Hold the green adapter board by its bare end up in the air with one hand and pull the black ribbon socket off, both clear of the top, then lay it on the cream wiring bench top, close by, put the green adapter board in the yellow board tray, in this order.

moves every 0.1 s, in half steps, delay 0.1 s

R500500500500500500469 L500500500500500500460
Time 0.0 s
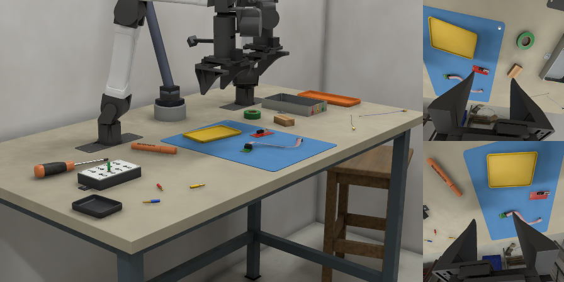C517 R502607708500600501565499576074 L531607759499600500567501574075

R504502498502494495500 L503498496494504501460
R508504498503486489500 L505496488486512503460
R514508497504474482500 L510494481475522504500
R520514494506462477500 L514492472466532504500
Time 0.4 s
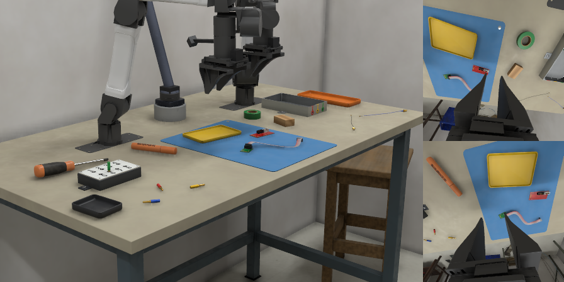C517 R502608708501600502563498578044 L532607758498600498568502573028

R523516492506454472500 L519490467461540503500
R527516488506448469500 L522488461456544503500
R530516484505444468500 L522488456454548502500
R532518483504442466500 L523490454454550502500
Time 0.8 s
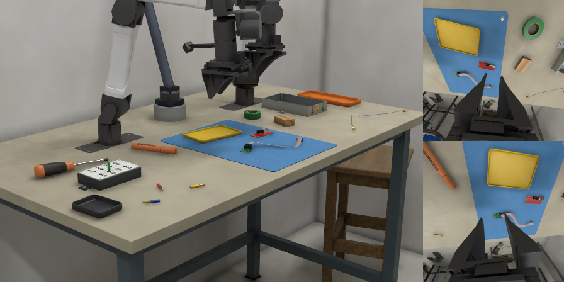C517 R504611707509599505546491589044 L534606754496598483579514560028

R534520484504442466500 L523490454454552502500
R533520485504440466500 L522490452454552502500
R534518487504440466500 L522488452454552502500
R535518486504440466500 L522488452453552500500
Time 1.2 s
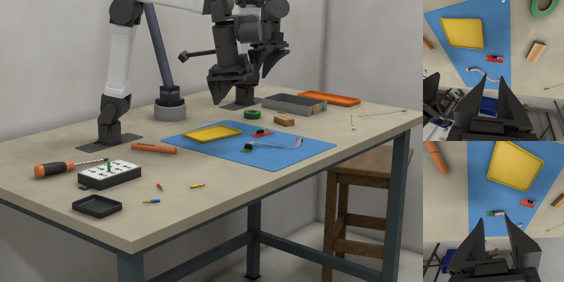C517 R507614706517598510526486595044 L537606750491595471587522543028

R534520487504440466500 L520486453453554500500
R534526487505440468500 L520486453453554500500
R532532488506440469500 L518490454453554500500
R532538488508440473500 L518496454454554502500
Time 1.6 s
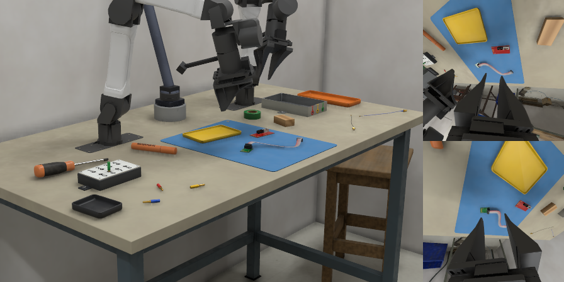C517 R510618704523596517502482598044 L541606745484589458594527522028

R532540488508440473500 L518504454456554503500
R532540488508440473500 L518508454457554505500
R530542488508440473500 L521504450457554505500
R528544489509440475500 L521496446454554504500
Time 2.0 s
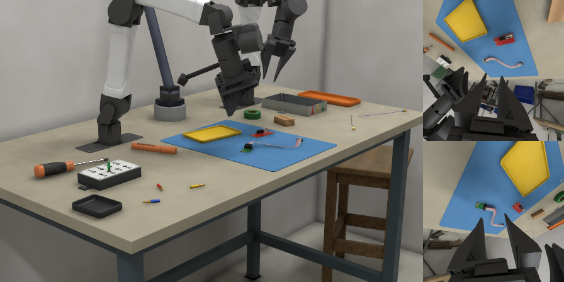C517 R513621702529592525478481596044 L544606741474582449595530499028

R527542490508440473500 L523494445454554502500
R527540490510440472500 L523490445454554502500
R528534492510440472500 L520484448452552503500
R528526492510440472500 L515482456454552504500
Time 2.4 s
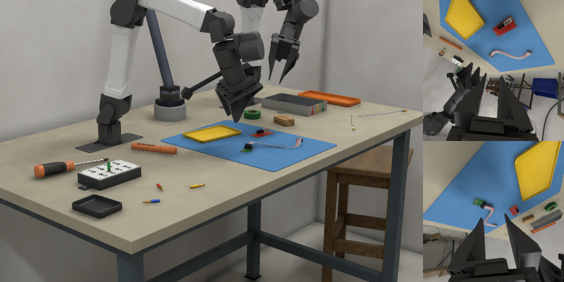C517 R517625700531588536452482586044 L547606736460572443592529473028

R528524492510440472500 L513482457454552507500
R526522493510440472500 L514482458454552507500
R528520492509440470500 L514484458454552507500
R529518491509440470500 L517486459454552507500
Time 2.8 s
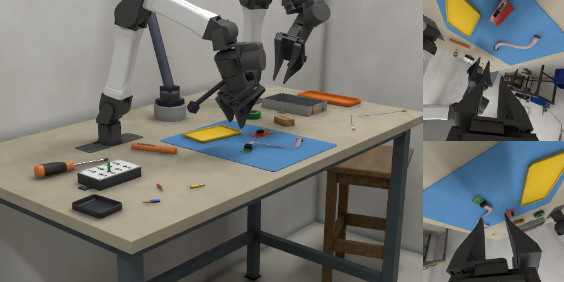C517 R519629699530584545432485572044 L550605731448561440584524452028

R531518490509440470500 L516486462454552507500
R529522491509442470500 L514486463454552507500
R528534492509444470500 L512486467454550507500
R523552497507448471500 L511488469454550507500
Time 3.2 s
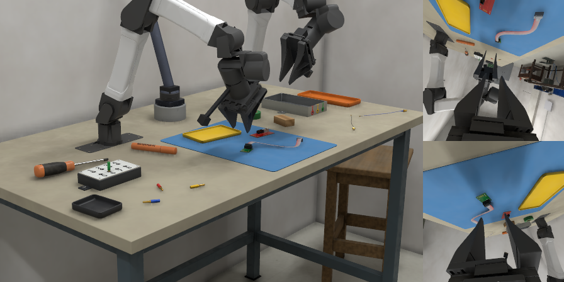C517 R522632698527580554416492554044 L553604726436550442573515433028

R519558501507458476500 L508488473458546506500
R516556509507470483500 L507490478463542506500
R513546511 L503490485470532507500
L497492495
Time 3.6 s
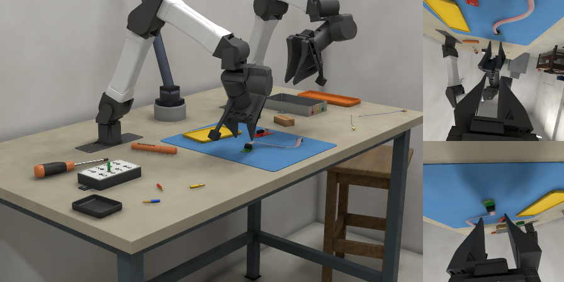C517 R524638698525577559409497542044 L556604722427542447560504420028

hold
hold
R501520506
R498528501499498503500
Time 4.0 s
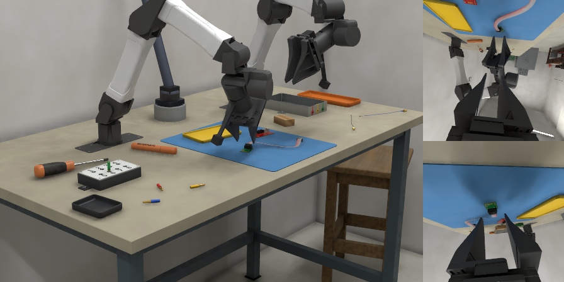C517 R524638698526577559409499541044 L555603723424540449557502418028

R495538496496496505500
R495546496494496506500
R496552493492496506500
R496554493490496507500
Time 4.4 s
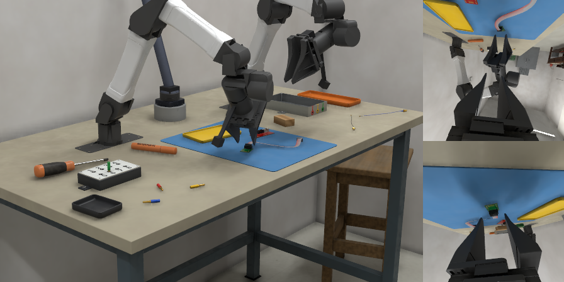C517 R525641698525577558409499541044 L554603723424539449556502417028

R497554495490494507500
R499550498
R498546501
hold
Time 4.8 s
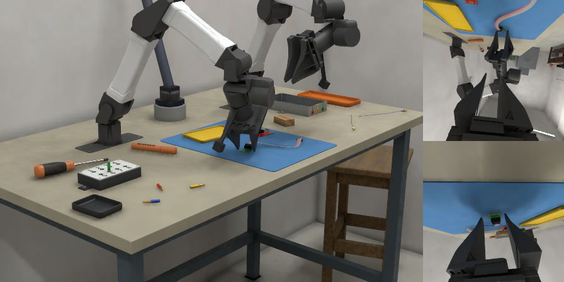C517 R525644697524579556408499540044 L554603723424539449556502417028

R496534500496496505500
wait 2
R494532501496496505460
R495532503496496505460
R496532502496496505460
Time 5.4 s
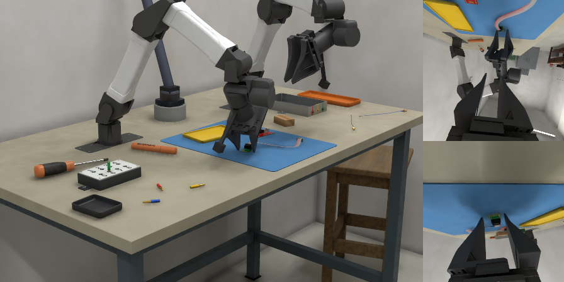C517 R525645697523579556408499540024 L554603723424539449556502417028

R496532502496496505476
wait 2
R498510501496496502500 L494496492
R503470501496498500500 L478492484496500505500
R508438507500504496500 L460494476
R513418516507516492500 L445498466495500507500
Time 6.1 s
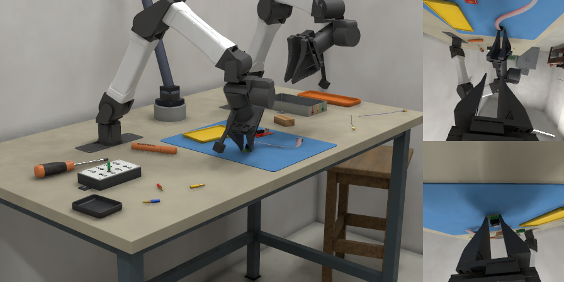C517 R525644698523579557408498540024 L553604722423539449556502417028

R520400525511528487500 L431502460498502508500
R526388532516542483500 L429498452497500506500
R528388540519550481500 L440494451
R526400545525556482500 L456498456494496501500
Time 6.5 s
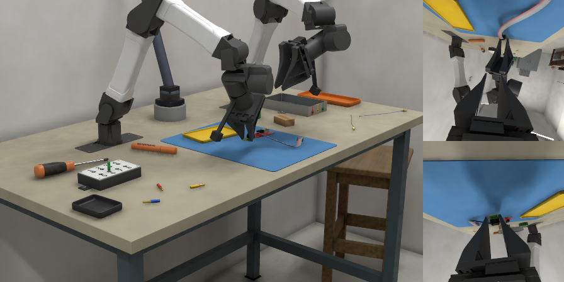C517 R527631699536576555415502553025 L544607717421538451555506417028

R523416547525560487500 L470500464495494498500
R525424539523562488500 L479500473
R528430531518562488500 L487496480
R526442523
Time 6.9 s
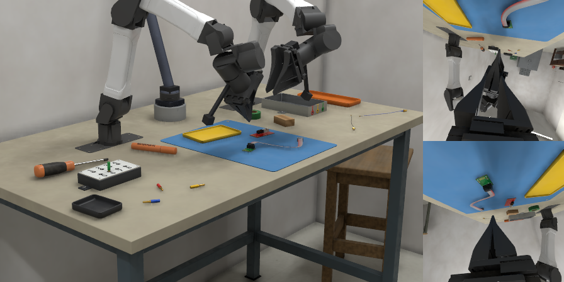C517 R528622705551569551430500571000 L540609713422536450556506417028

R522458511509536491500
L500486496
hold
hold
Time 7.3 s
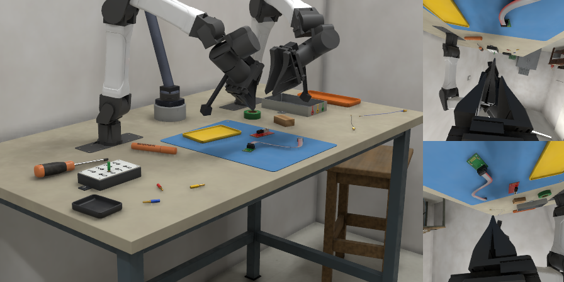C517 R531619705558566547438499578000 L540609712422536449556505418028

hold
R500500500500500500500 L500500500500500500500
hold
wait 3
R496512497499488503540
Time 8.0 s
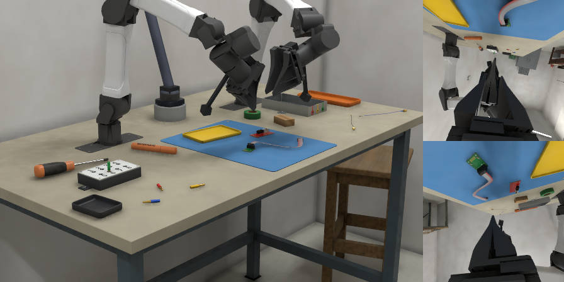C517 R531619705559566547439499579000 L540609712422536449556505418028

R492526493498478505540
R487540489496466509531
R485554481493456513500
R479560468488450516500
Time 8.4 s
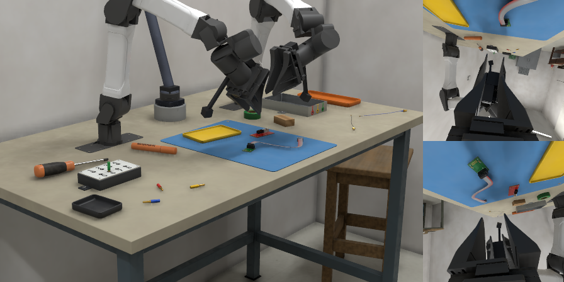C517 R530622704553569550432499574042 L540609712422536449556505418028

R471564463482446517500
R467566463482442517500
R467572468481442515500
R470580478482448512500
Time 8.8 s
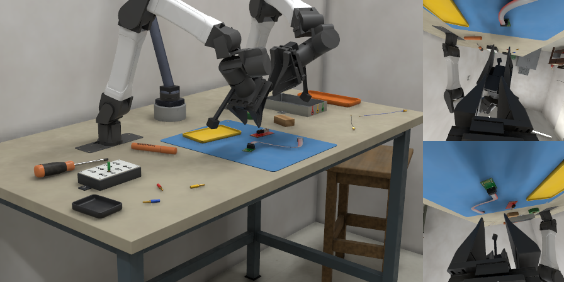C517 R528631700535576555417498556042 L540609712422536449556505418028

R476586488485458510500
R482578496
R490564498493482504500
hold
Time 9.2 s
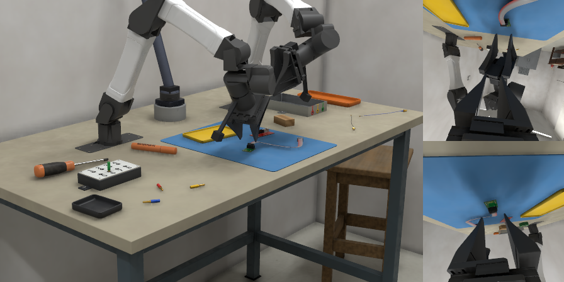C517 R526639699526579556411498545042 L540609712422536449556505418028

R494538501
hold
hold
R498530501497498504500
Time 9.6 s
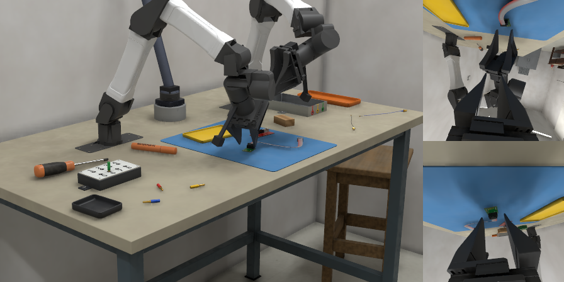C517 R526641699526579556410499544042 L540609712422536449556505418028

R496538502
R496548502497498506500
R495554503
R495552503495500507500
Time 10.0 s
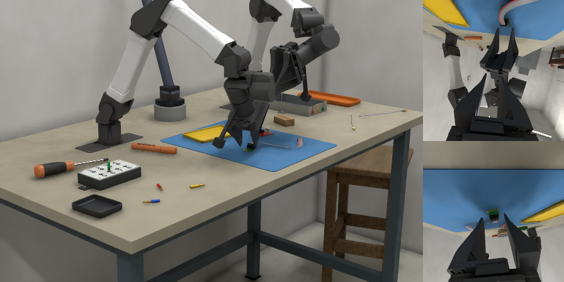C517 R526643699526579555410499544042 L540609712422536449556505418028

R495546503
R496538502
hold
hold
R496536502496498505460
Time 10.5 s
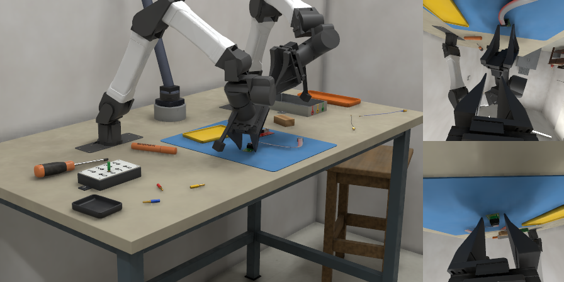C517 R526645699525579555410498544042 L540609712422536449556505418028

R496536502496498505460
R493536504497498506467
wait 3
R498494501495498503500
R504456503495500498500
R506432511499506494500
R510414519506516490500
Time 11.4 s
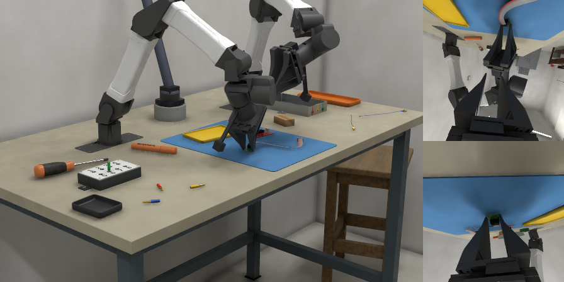C517 R526644699526580555410499544024 L540609712422536449556505418028

R516396526510528485500
R522388529515540481500
R524392537519546481500
R523404542521552484500
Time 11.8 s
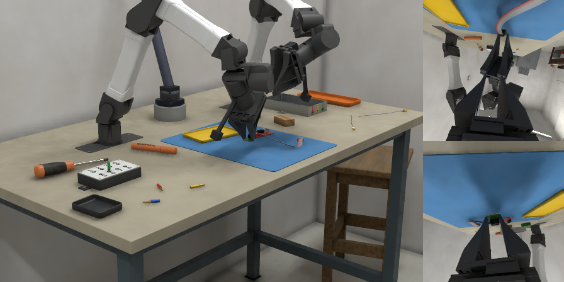C517 R528633700535577553415502553024 L540609712422536449556505418028

R519416540520556487500
R522422533518560488500
R523426526516556487500
R523434517512550489500
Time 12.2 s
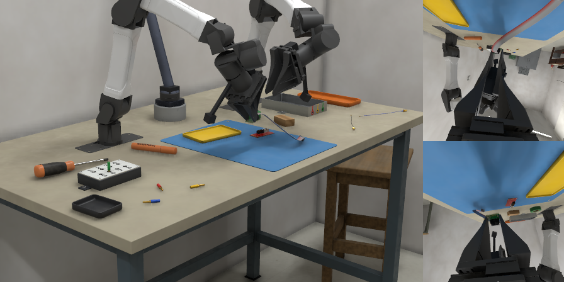C517 R529623705549572549428502569024 L540609712422536449556505418028

R519452510509538491500
hold
R508484502
hold
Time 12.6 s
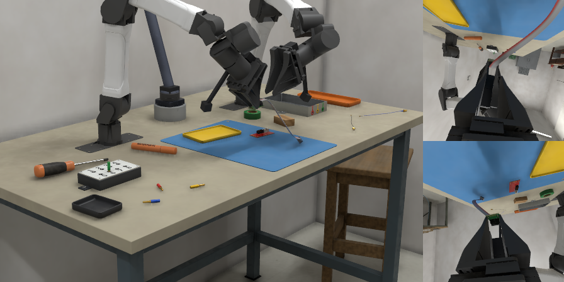C517 R531617707560567544441500580024 L540609712422536449556505418028

hold
hold
R501494502498504496500
hold
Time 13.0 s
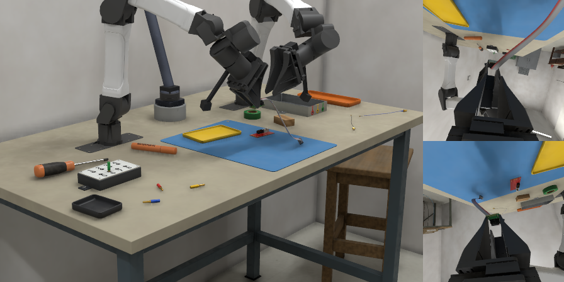C517 R531617706560567543442499582024 L540609712422536449556505418028

hold
hold
hold
L497500499500500500496
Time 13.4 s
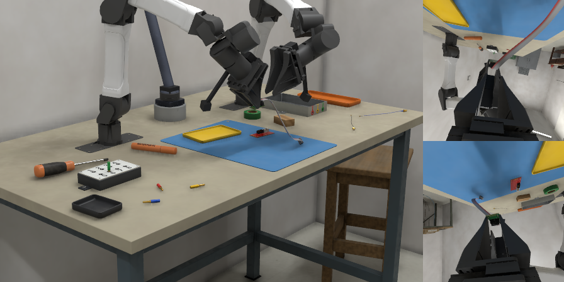C517 R531617706561567543443499582024 L540609712422536449556505418028

L491504491500500496500
L483506484500500491500
L474510477502500487500
L468512474
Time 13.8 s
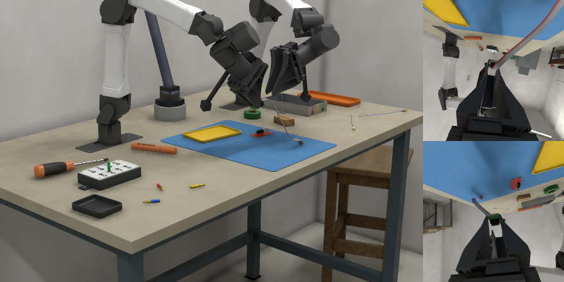C517 R532617706561567543443499582024 L539609712422537449556505417024

L471512475504498486500
L479510477
L491508482
L497506486501496493500
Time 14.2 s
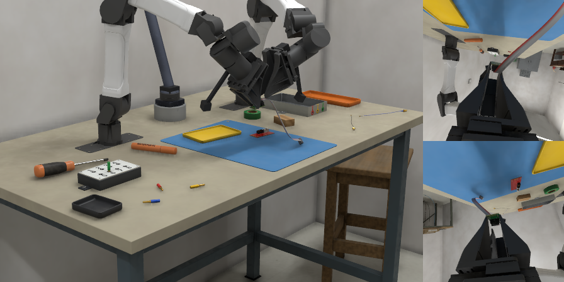C517 R532617706561567543443499582024 L534610709423541451555504417024

L502504490
hold
L501504493500498496500
L500506491501498493500
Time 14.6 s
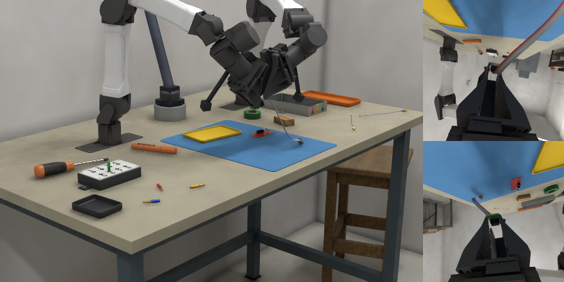C517 R531617706561567543443499582024 L534610709424542450556504417024

L496510488502496490500
L495512487502496487500
L494512485502496487500
L495512487
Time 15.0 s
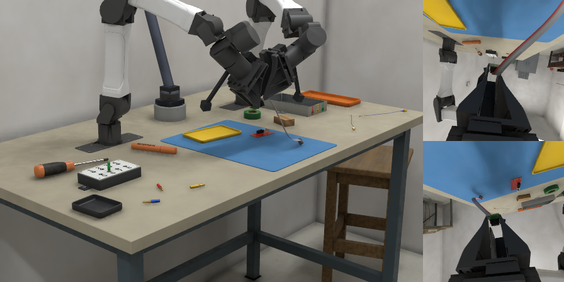C517 R531617706561567543443499582024 L534611708425544450557503418024

L501508488
L503506489501496493500
L504504491
hold
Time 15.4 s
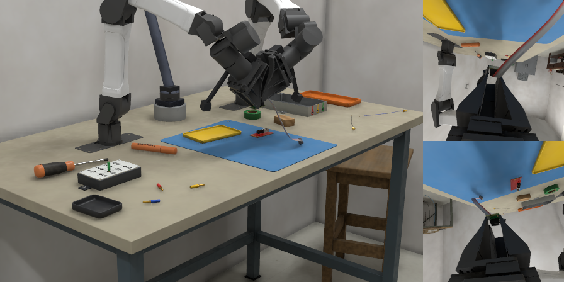C517 R531617706561567543443499582024 L533612708427546450557502418024

L502502492500498496476
hold
hold
hold
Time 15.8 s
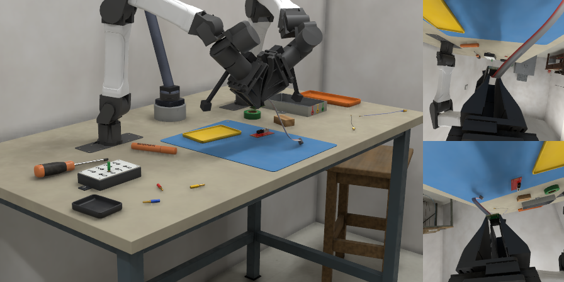C517 R532617706561567542443500582024 L534612708427547450558502418016

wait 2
R480518501497502511500 L496476488490502498500
R463546499496504527500 L492452484482504500500
R442572497495506541500 L488426482472506503500
R419596498496506556500 L484400479464510505500
R396616496495506571500 L479376477456514507500
R376632498494508582500 L476356476450516508500
R375634499495508584500 L474352477448516509500
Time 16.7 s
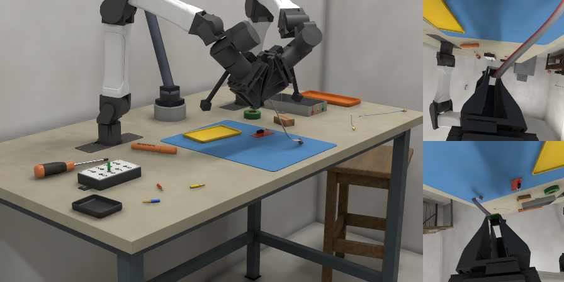C517 R531618706558570542443498582024 L533612708427547450558502418016

L476354476
R387618492495508571500 L483372477454512507500
R415578493498506547500 L500412484470504500500
R468510492498504510500 L512478498494496497500
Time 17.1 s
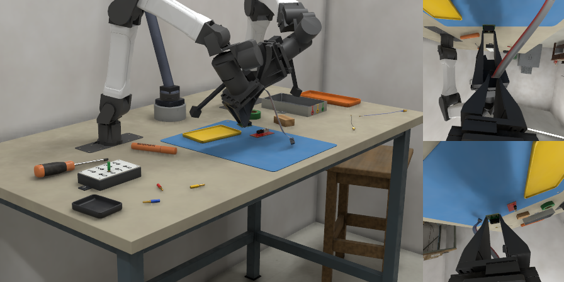C517 R520632705539583539449484584024 L532602706424538447555494417016

R495488491498502492500 L520512499504494495500
R503484494 L520520503
L520520503509494495500
R508482494 L517518502507494496500
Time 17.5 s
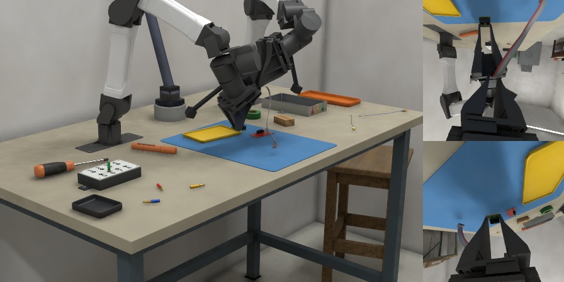C517 R519631705540583539449485585024 L533602706425539446556494417016

hold
hold
hold
R504490495501500493500
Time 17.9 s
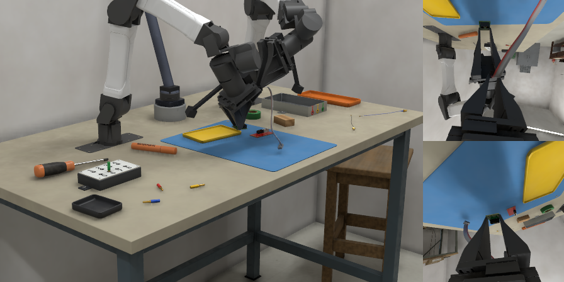C517 R520631705541583539449486585024 L534603706426540446556494418016

hold
hold
hold
R504490498
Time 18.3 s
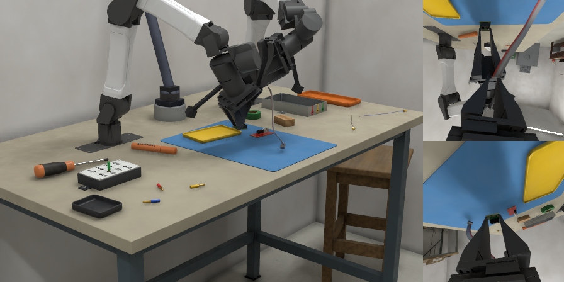C517 R520631705541583538449486585024 L534603706426540446556494418016

hold
hold
hold
hold
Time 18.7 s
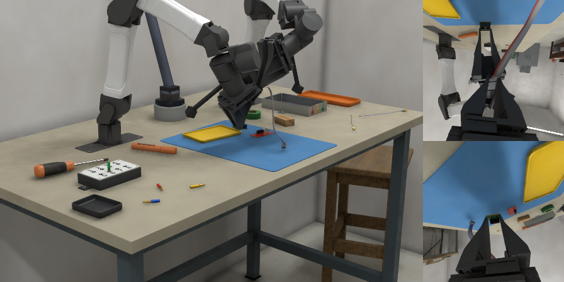C517 R520631705541583538449486585024 L534603706426540446556494418016

hold
hold
hold
hold
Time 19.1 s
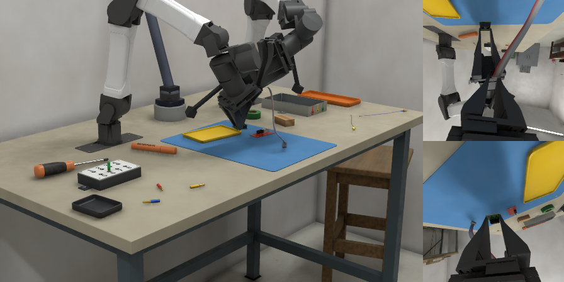C517 R520631705541583538449486585024 L534603706426540446556494418016

hold
hold
hold
hold
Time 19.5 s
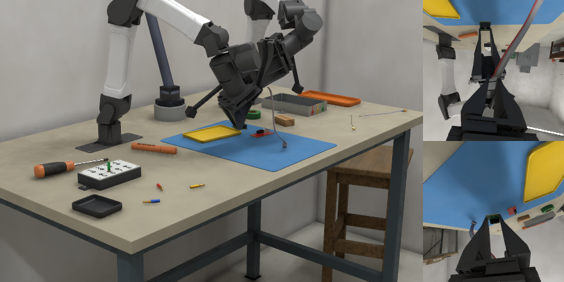C517 R520631705541583538449486585024 L534603706426540446556494418016

hold
hold
hold
R472492503503498496500
R441494509502496499500 L504516500505496497500
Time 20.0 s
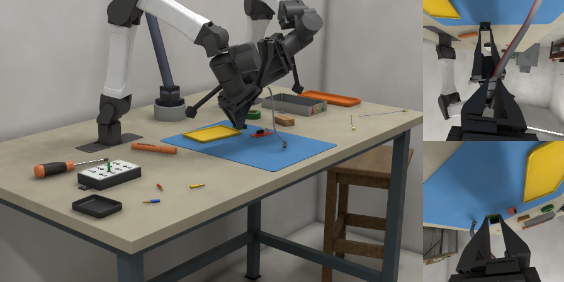C517 R520631705541583539449486585024 L534603706426540446556494418016

R416494508498496496500 L492532489510492497500
R402494511494496492500 L475554475517488493500
R397494523487494489500 L456574460524480490500
R396498539484492488500 L440590446528474485500
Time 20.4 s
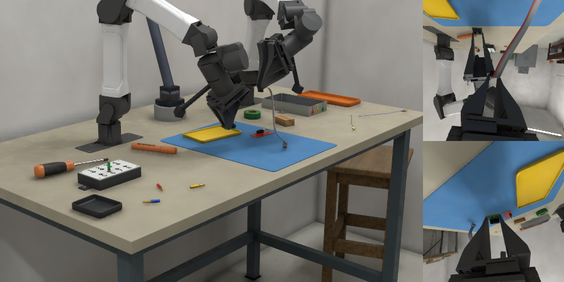C517 R507631707542583538448488585024 L531605704428544445559496419016

R398500552484492486500 L432596432530468484500
R403502556481492485500 L436592423531460481500
R408506558484492491500 L443594426534456479500
R415510550486494496500 L450594432538454478500
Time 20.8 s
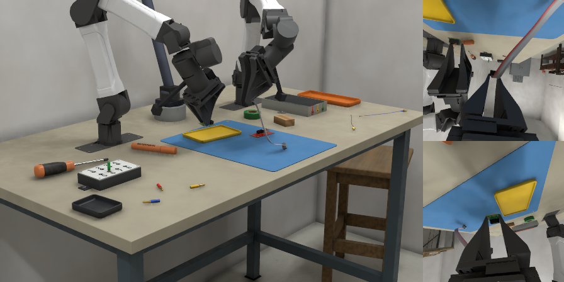C517 R493630715545582535443497582024 L519617698437556446566503425016

R436512532 L451588429535452477500
L449584430534452475500
R470512507 L448588437535452477500
L448594444538454478500
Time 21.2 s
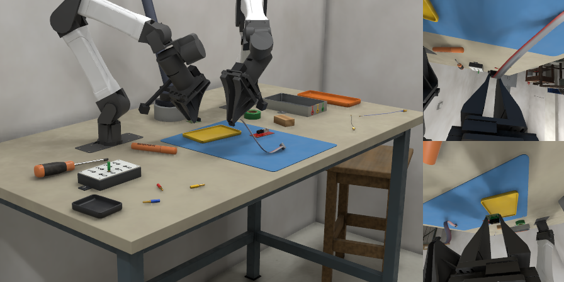C517 R488630718546582533442500581024 L512624689450566444576504435016

L453600455537458480500
L460600463534462482500
L470590469525470487500
L477578474515476490500
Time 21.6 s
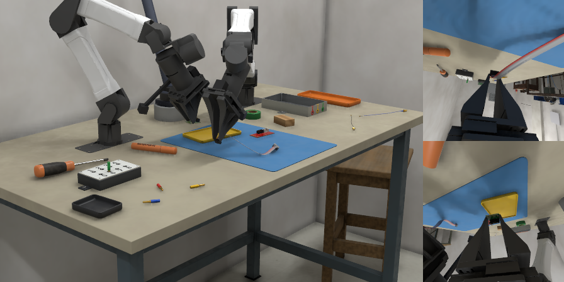C517 R488631718546583532442500582024 L504634680462574445585504447016

L488560486
L496540497
L500526500
L501516497
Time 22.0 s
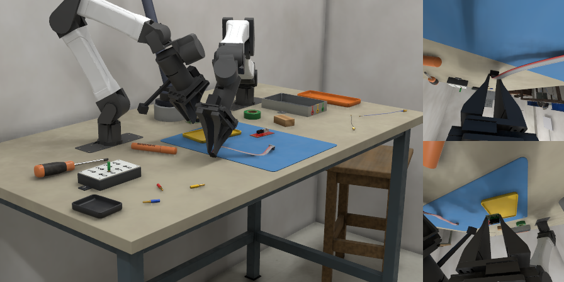C517 R488631718546583532443500582024 L502640679467578446588504452016

L501516497500496500500
hold
hold
hold
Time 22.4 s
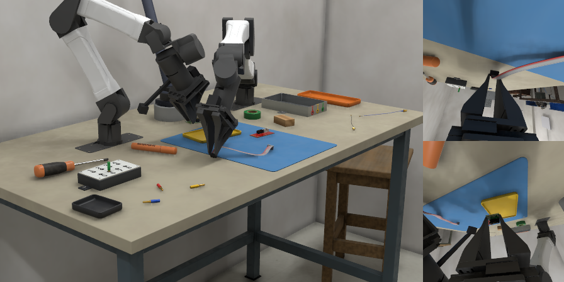C517 R488631718546583532443500582024 L502641679467578446588504453016

hold
hold
L499518498
L499524498
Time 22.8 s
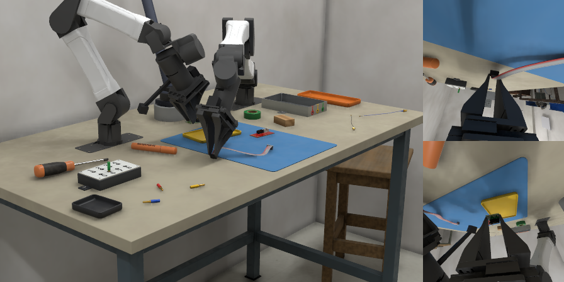C517 R488631718546583532443500582024 L502641679467577446588504453016

L500526500
hold
hold
hold
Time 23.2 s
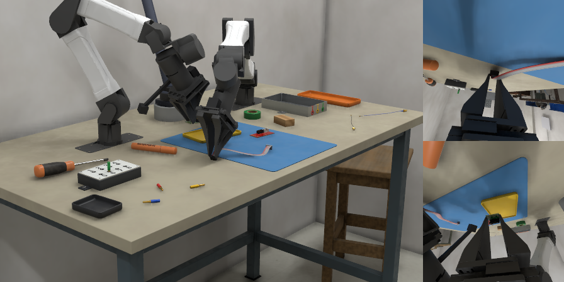C517 R488631718546583532443500582024 L502642679467577446588504453016

hold
L499518498500498500514
hold
L500516500
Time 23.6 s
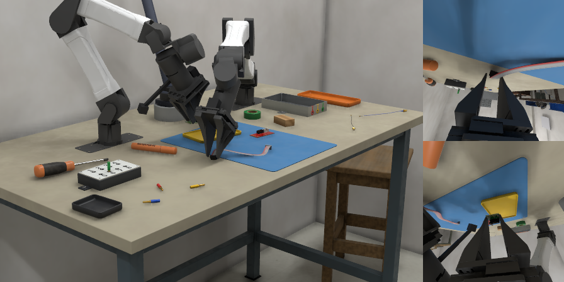C517 R488631718546583532443500582024 L502643679467577446588504453030

hold
L499504498
L501472502
R489508506 L506434506497500499500
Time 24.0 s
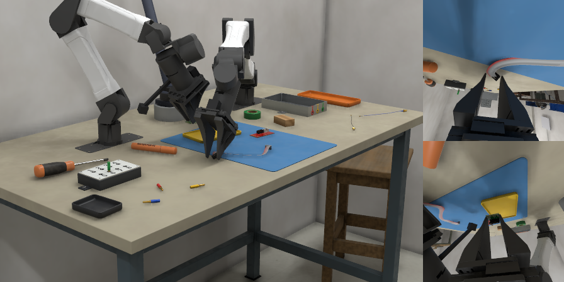C517 R488631718546583532443500582024 L502643679467577446588504453030

R512502518499502503500 L519418519496502502500
R540498533497502499500 L538408534495502503500
R567496557 L562400553
R590498575498506496500 L589400573
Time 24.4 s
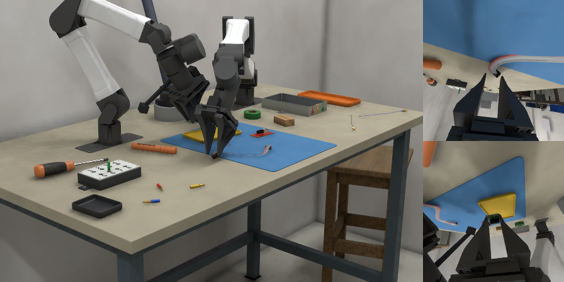C517 R488632722543584533441498580024 L505638682467578447588505453030

R592508575497510495500 L609408582
R584524569498514492500 L615420584
R564538548499516494500 L613434596494506501500
R544548527 L601444609501508502500
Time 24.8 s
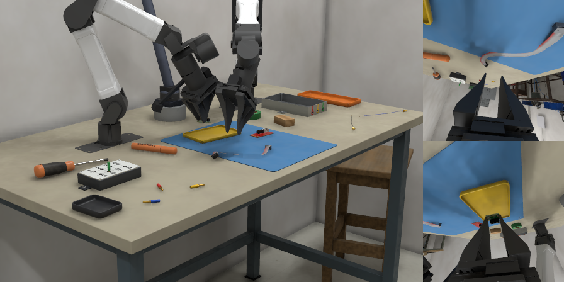C517 R497635732542585533440498580024 L521629695468578446589505455030

R528552510 L587448603
R514558501 L569452588502508504500
R506556499 L546462569
R504548500
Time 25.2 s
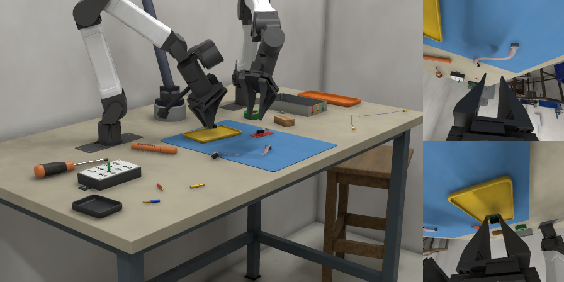C517 R499641733544584531444499583024 L533623706468578447589505455030

R507538501 L505486531
R507528501
R507526501
hold
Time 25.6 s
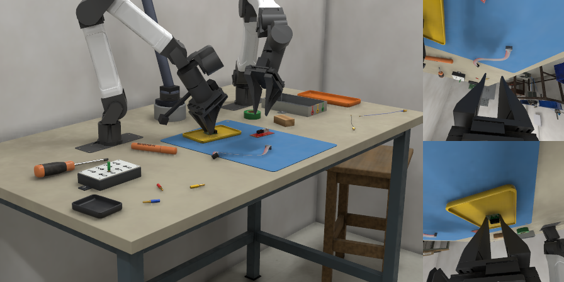C517 R500643733546583531444499583024 L535622708467579448588506454030

hold
hold
R493524499497500504513
hold
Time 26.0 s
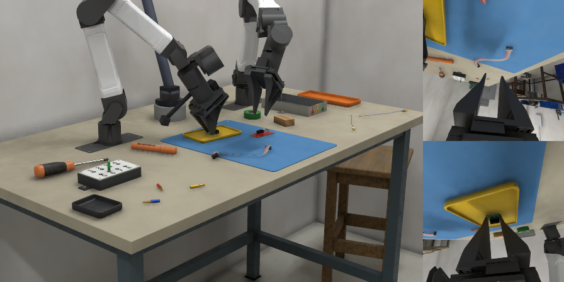C517 R501644734547583532444500583036 L535622708467579448588506453030

hold
R491522496
R491518496
R494490494498500501500
R495456491498498496500
R485426481500498496500
R471398470500496496500
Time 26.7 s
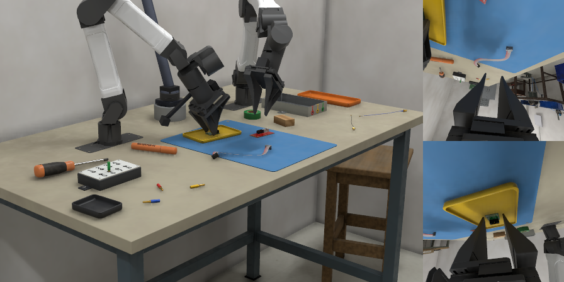C517 R500643733546583532444499583037 L535622708467579448588506453030

R458378452
R442378438
R425400436
R416424445
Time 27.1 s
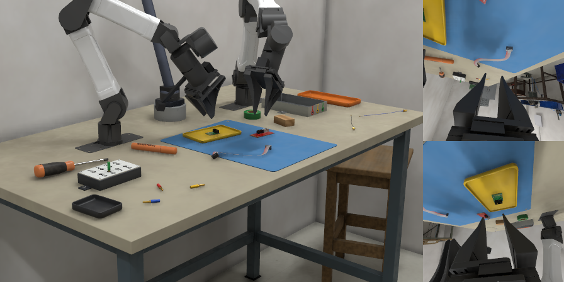C517 R497625724553579530447504585037 L535622708467579448588506453030

R428450466
R445470486
hold
hold
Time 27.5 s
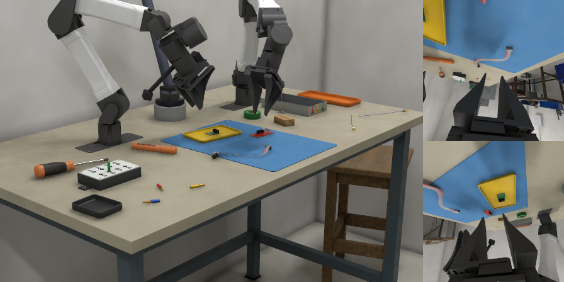C517 R490622720548582531445501583037 L535622708467579448588506453030

hold
hold
hold
hold
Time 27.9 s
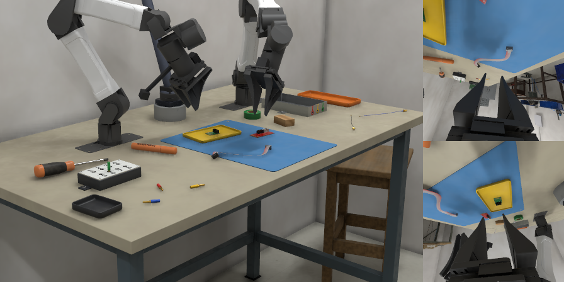C517 R489622721546583532444500583037 L535622708467579448588506453030

hold
hold
hold
hold
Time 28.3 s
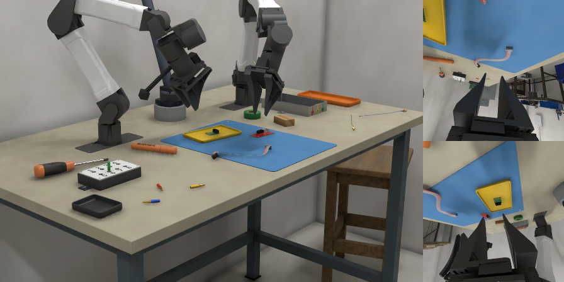C517 R489622721546583532443500582037 L535622708467579448588506453030

hold
hold
hold
hold
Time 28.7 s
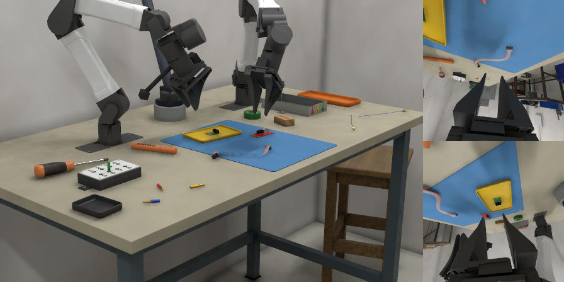C517 R489622721546583532443500582037 L535622708467579448588506453030

done
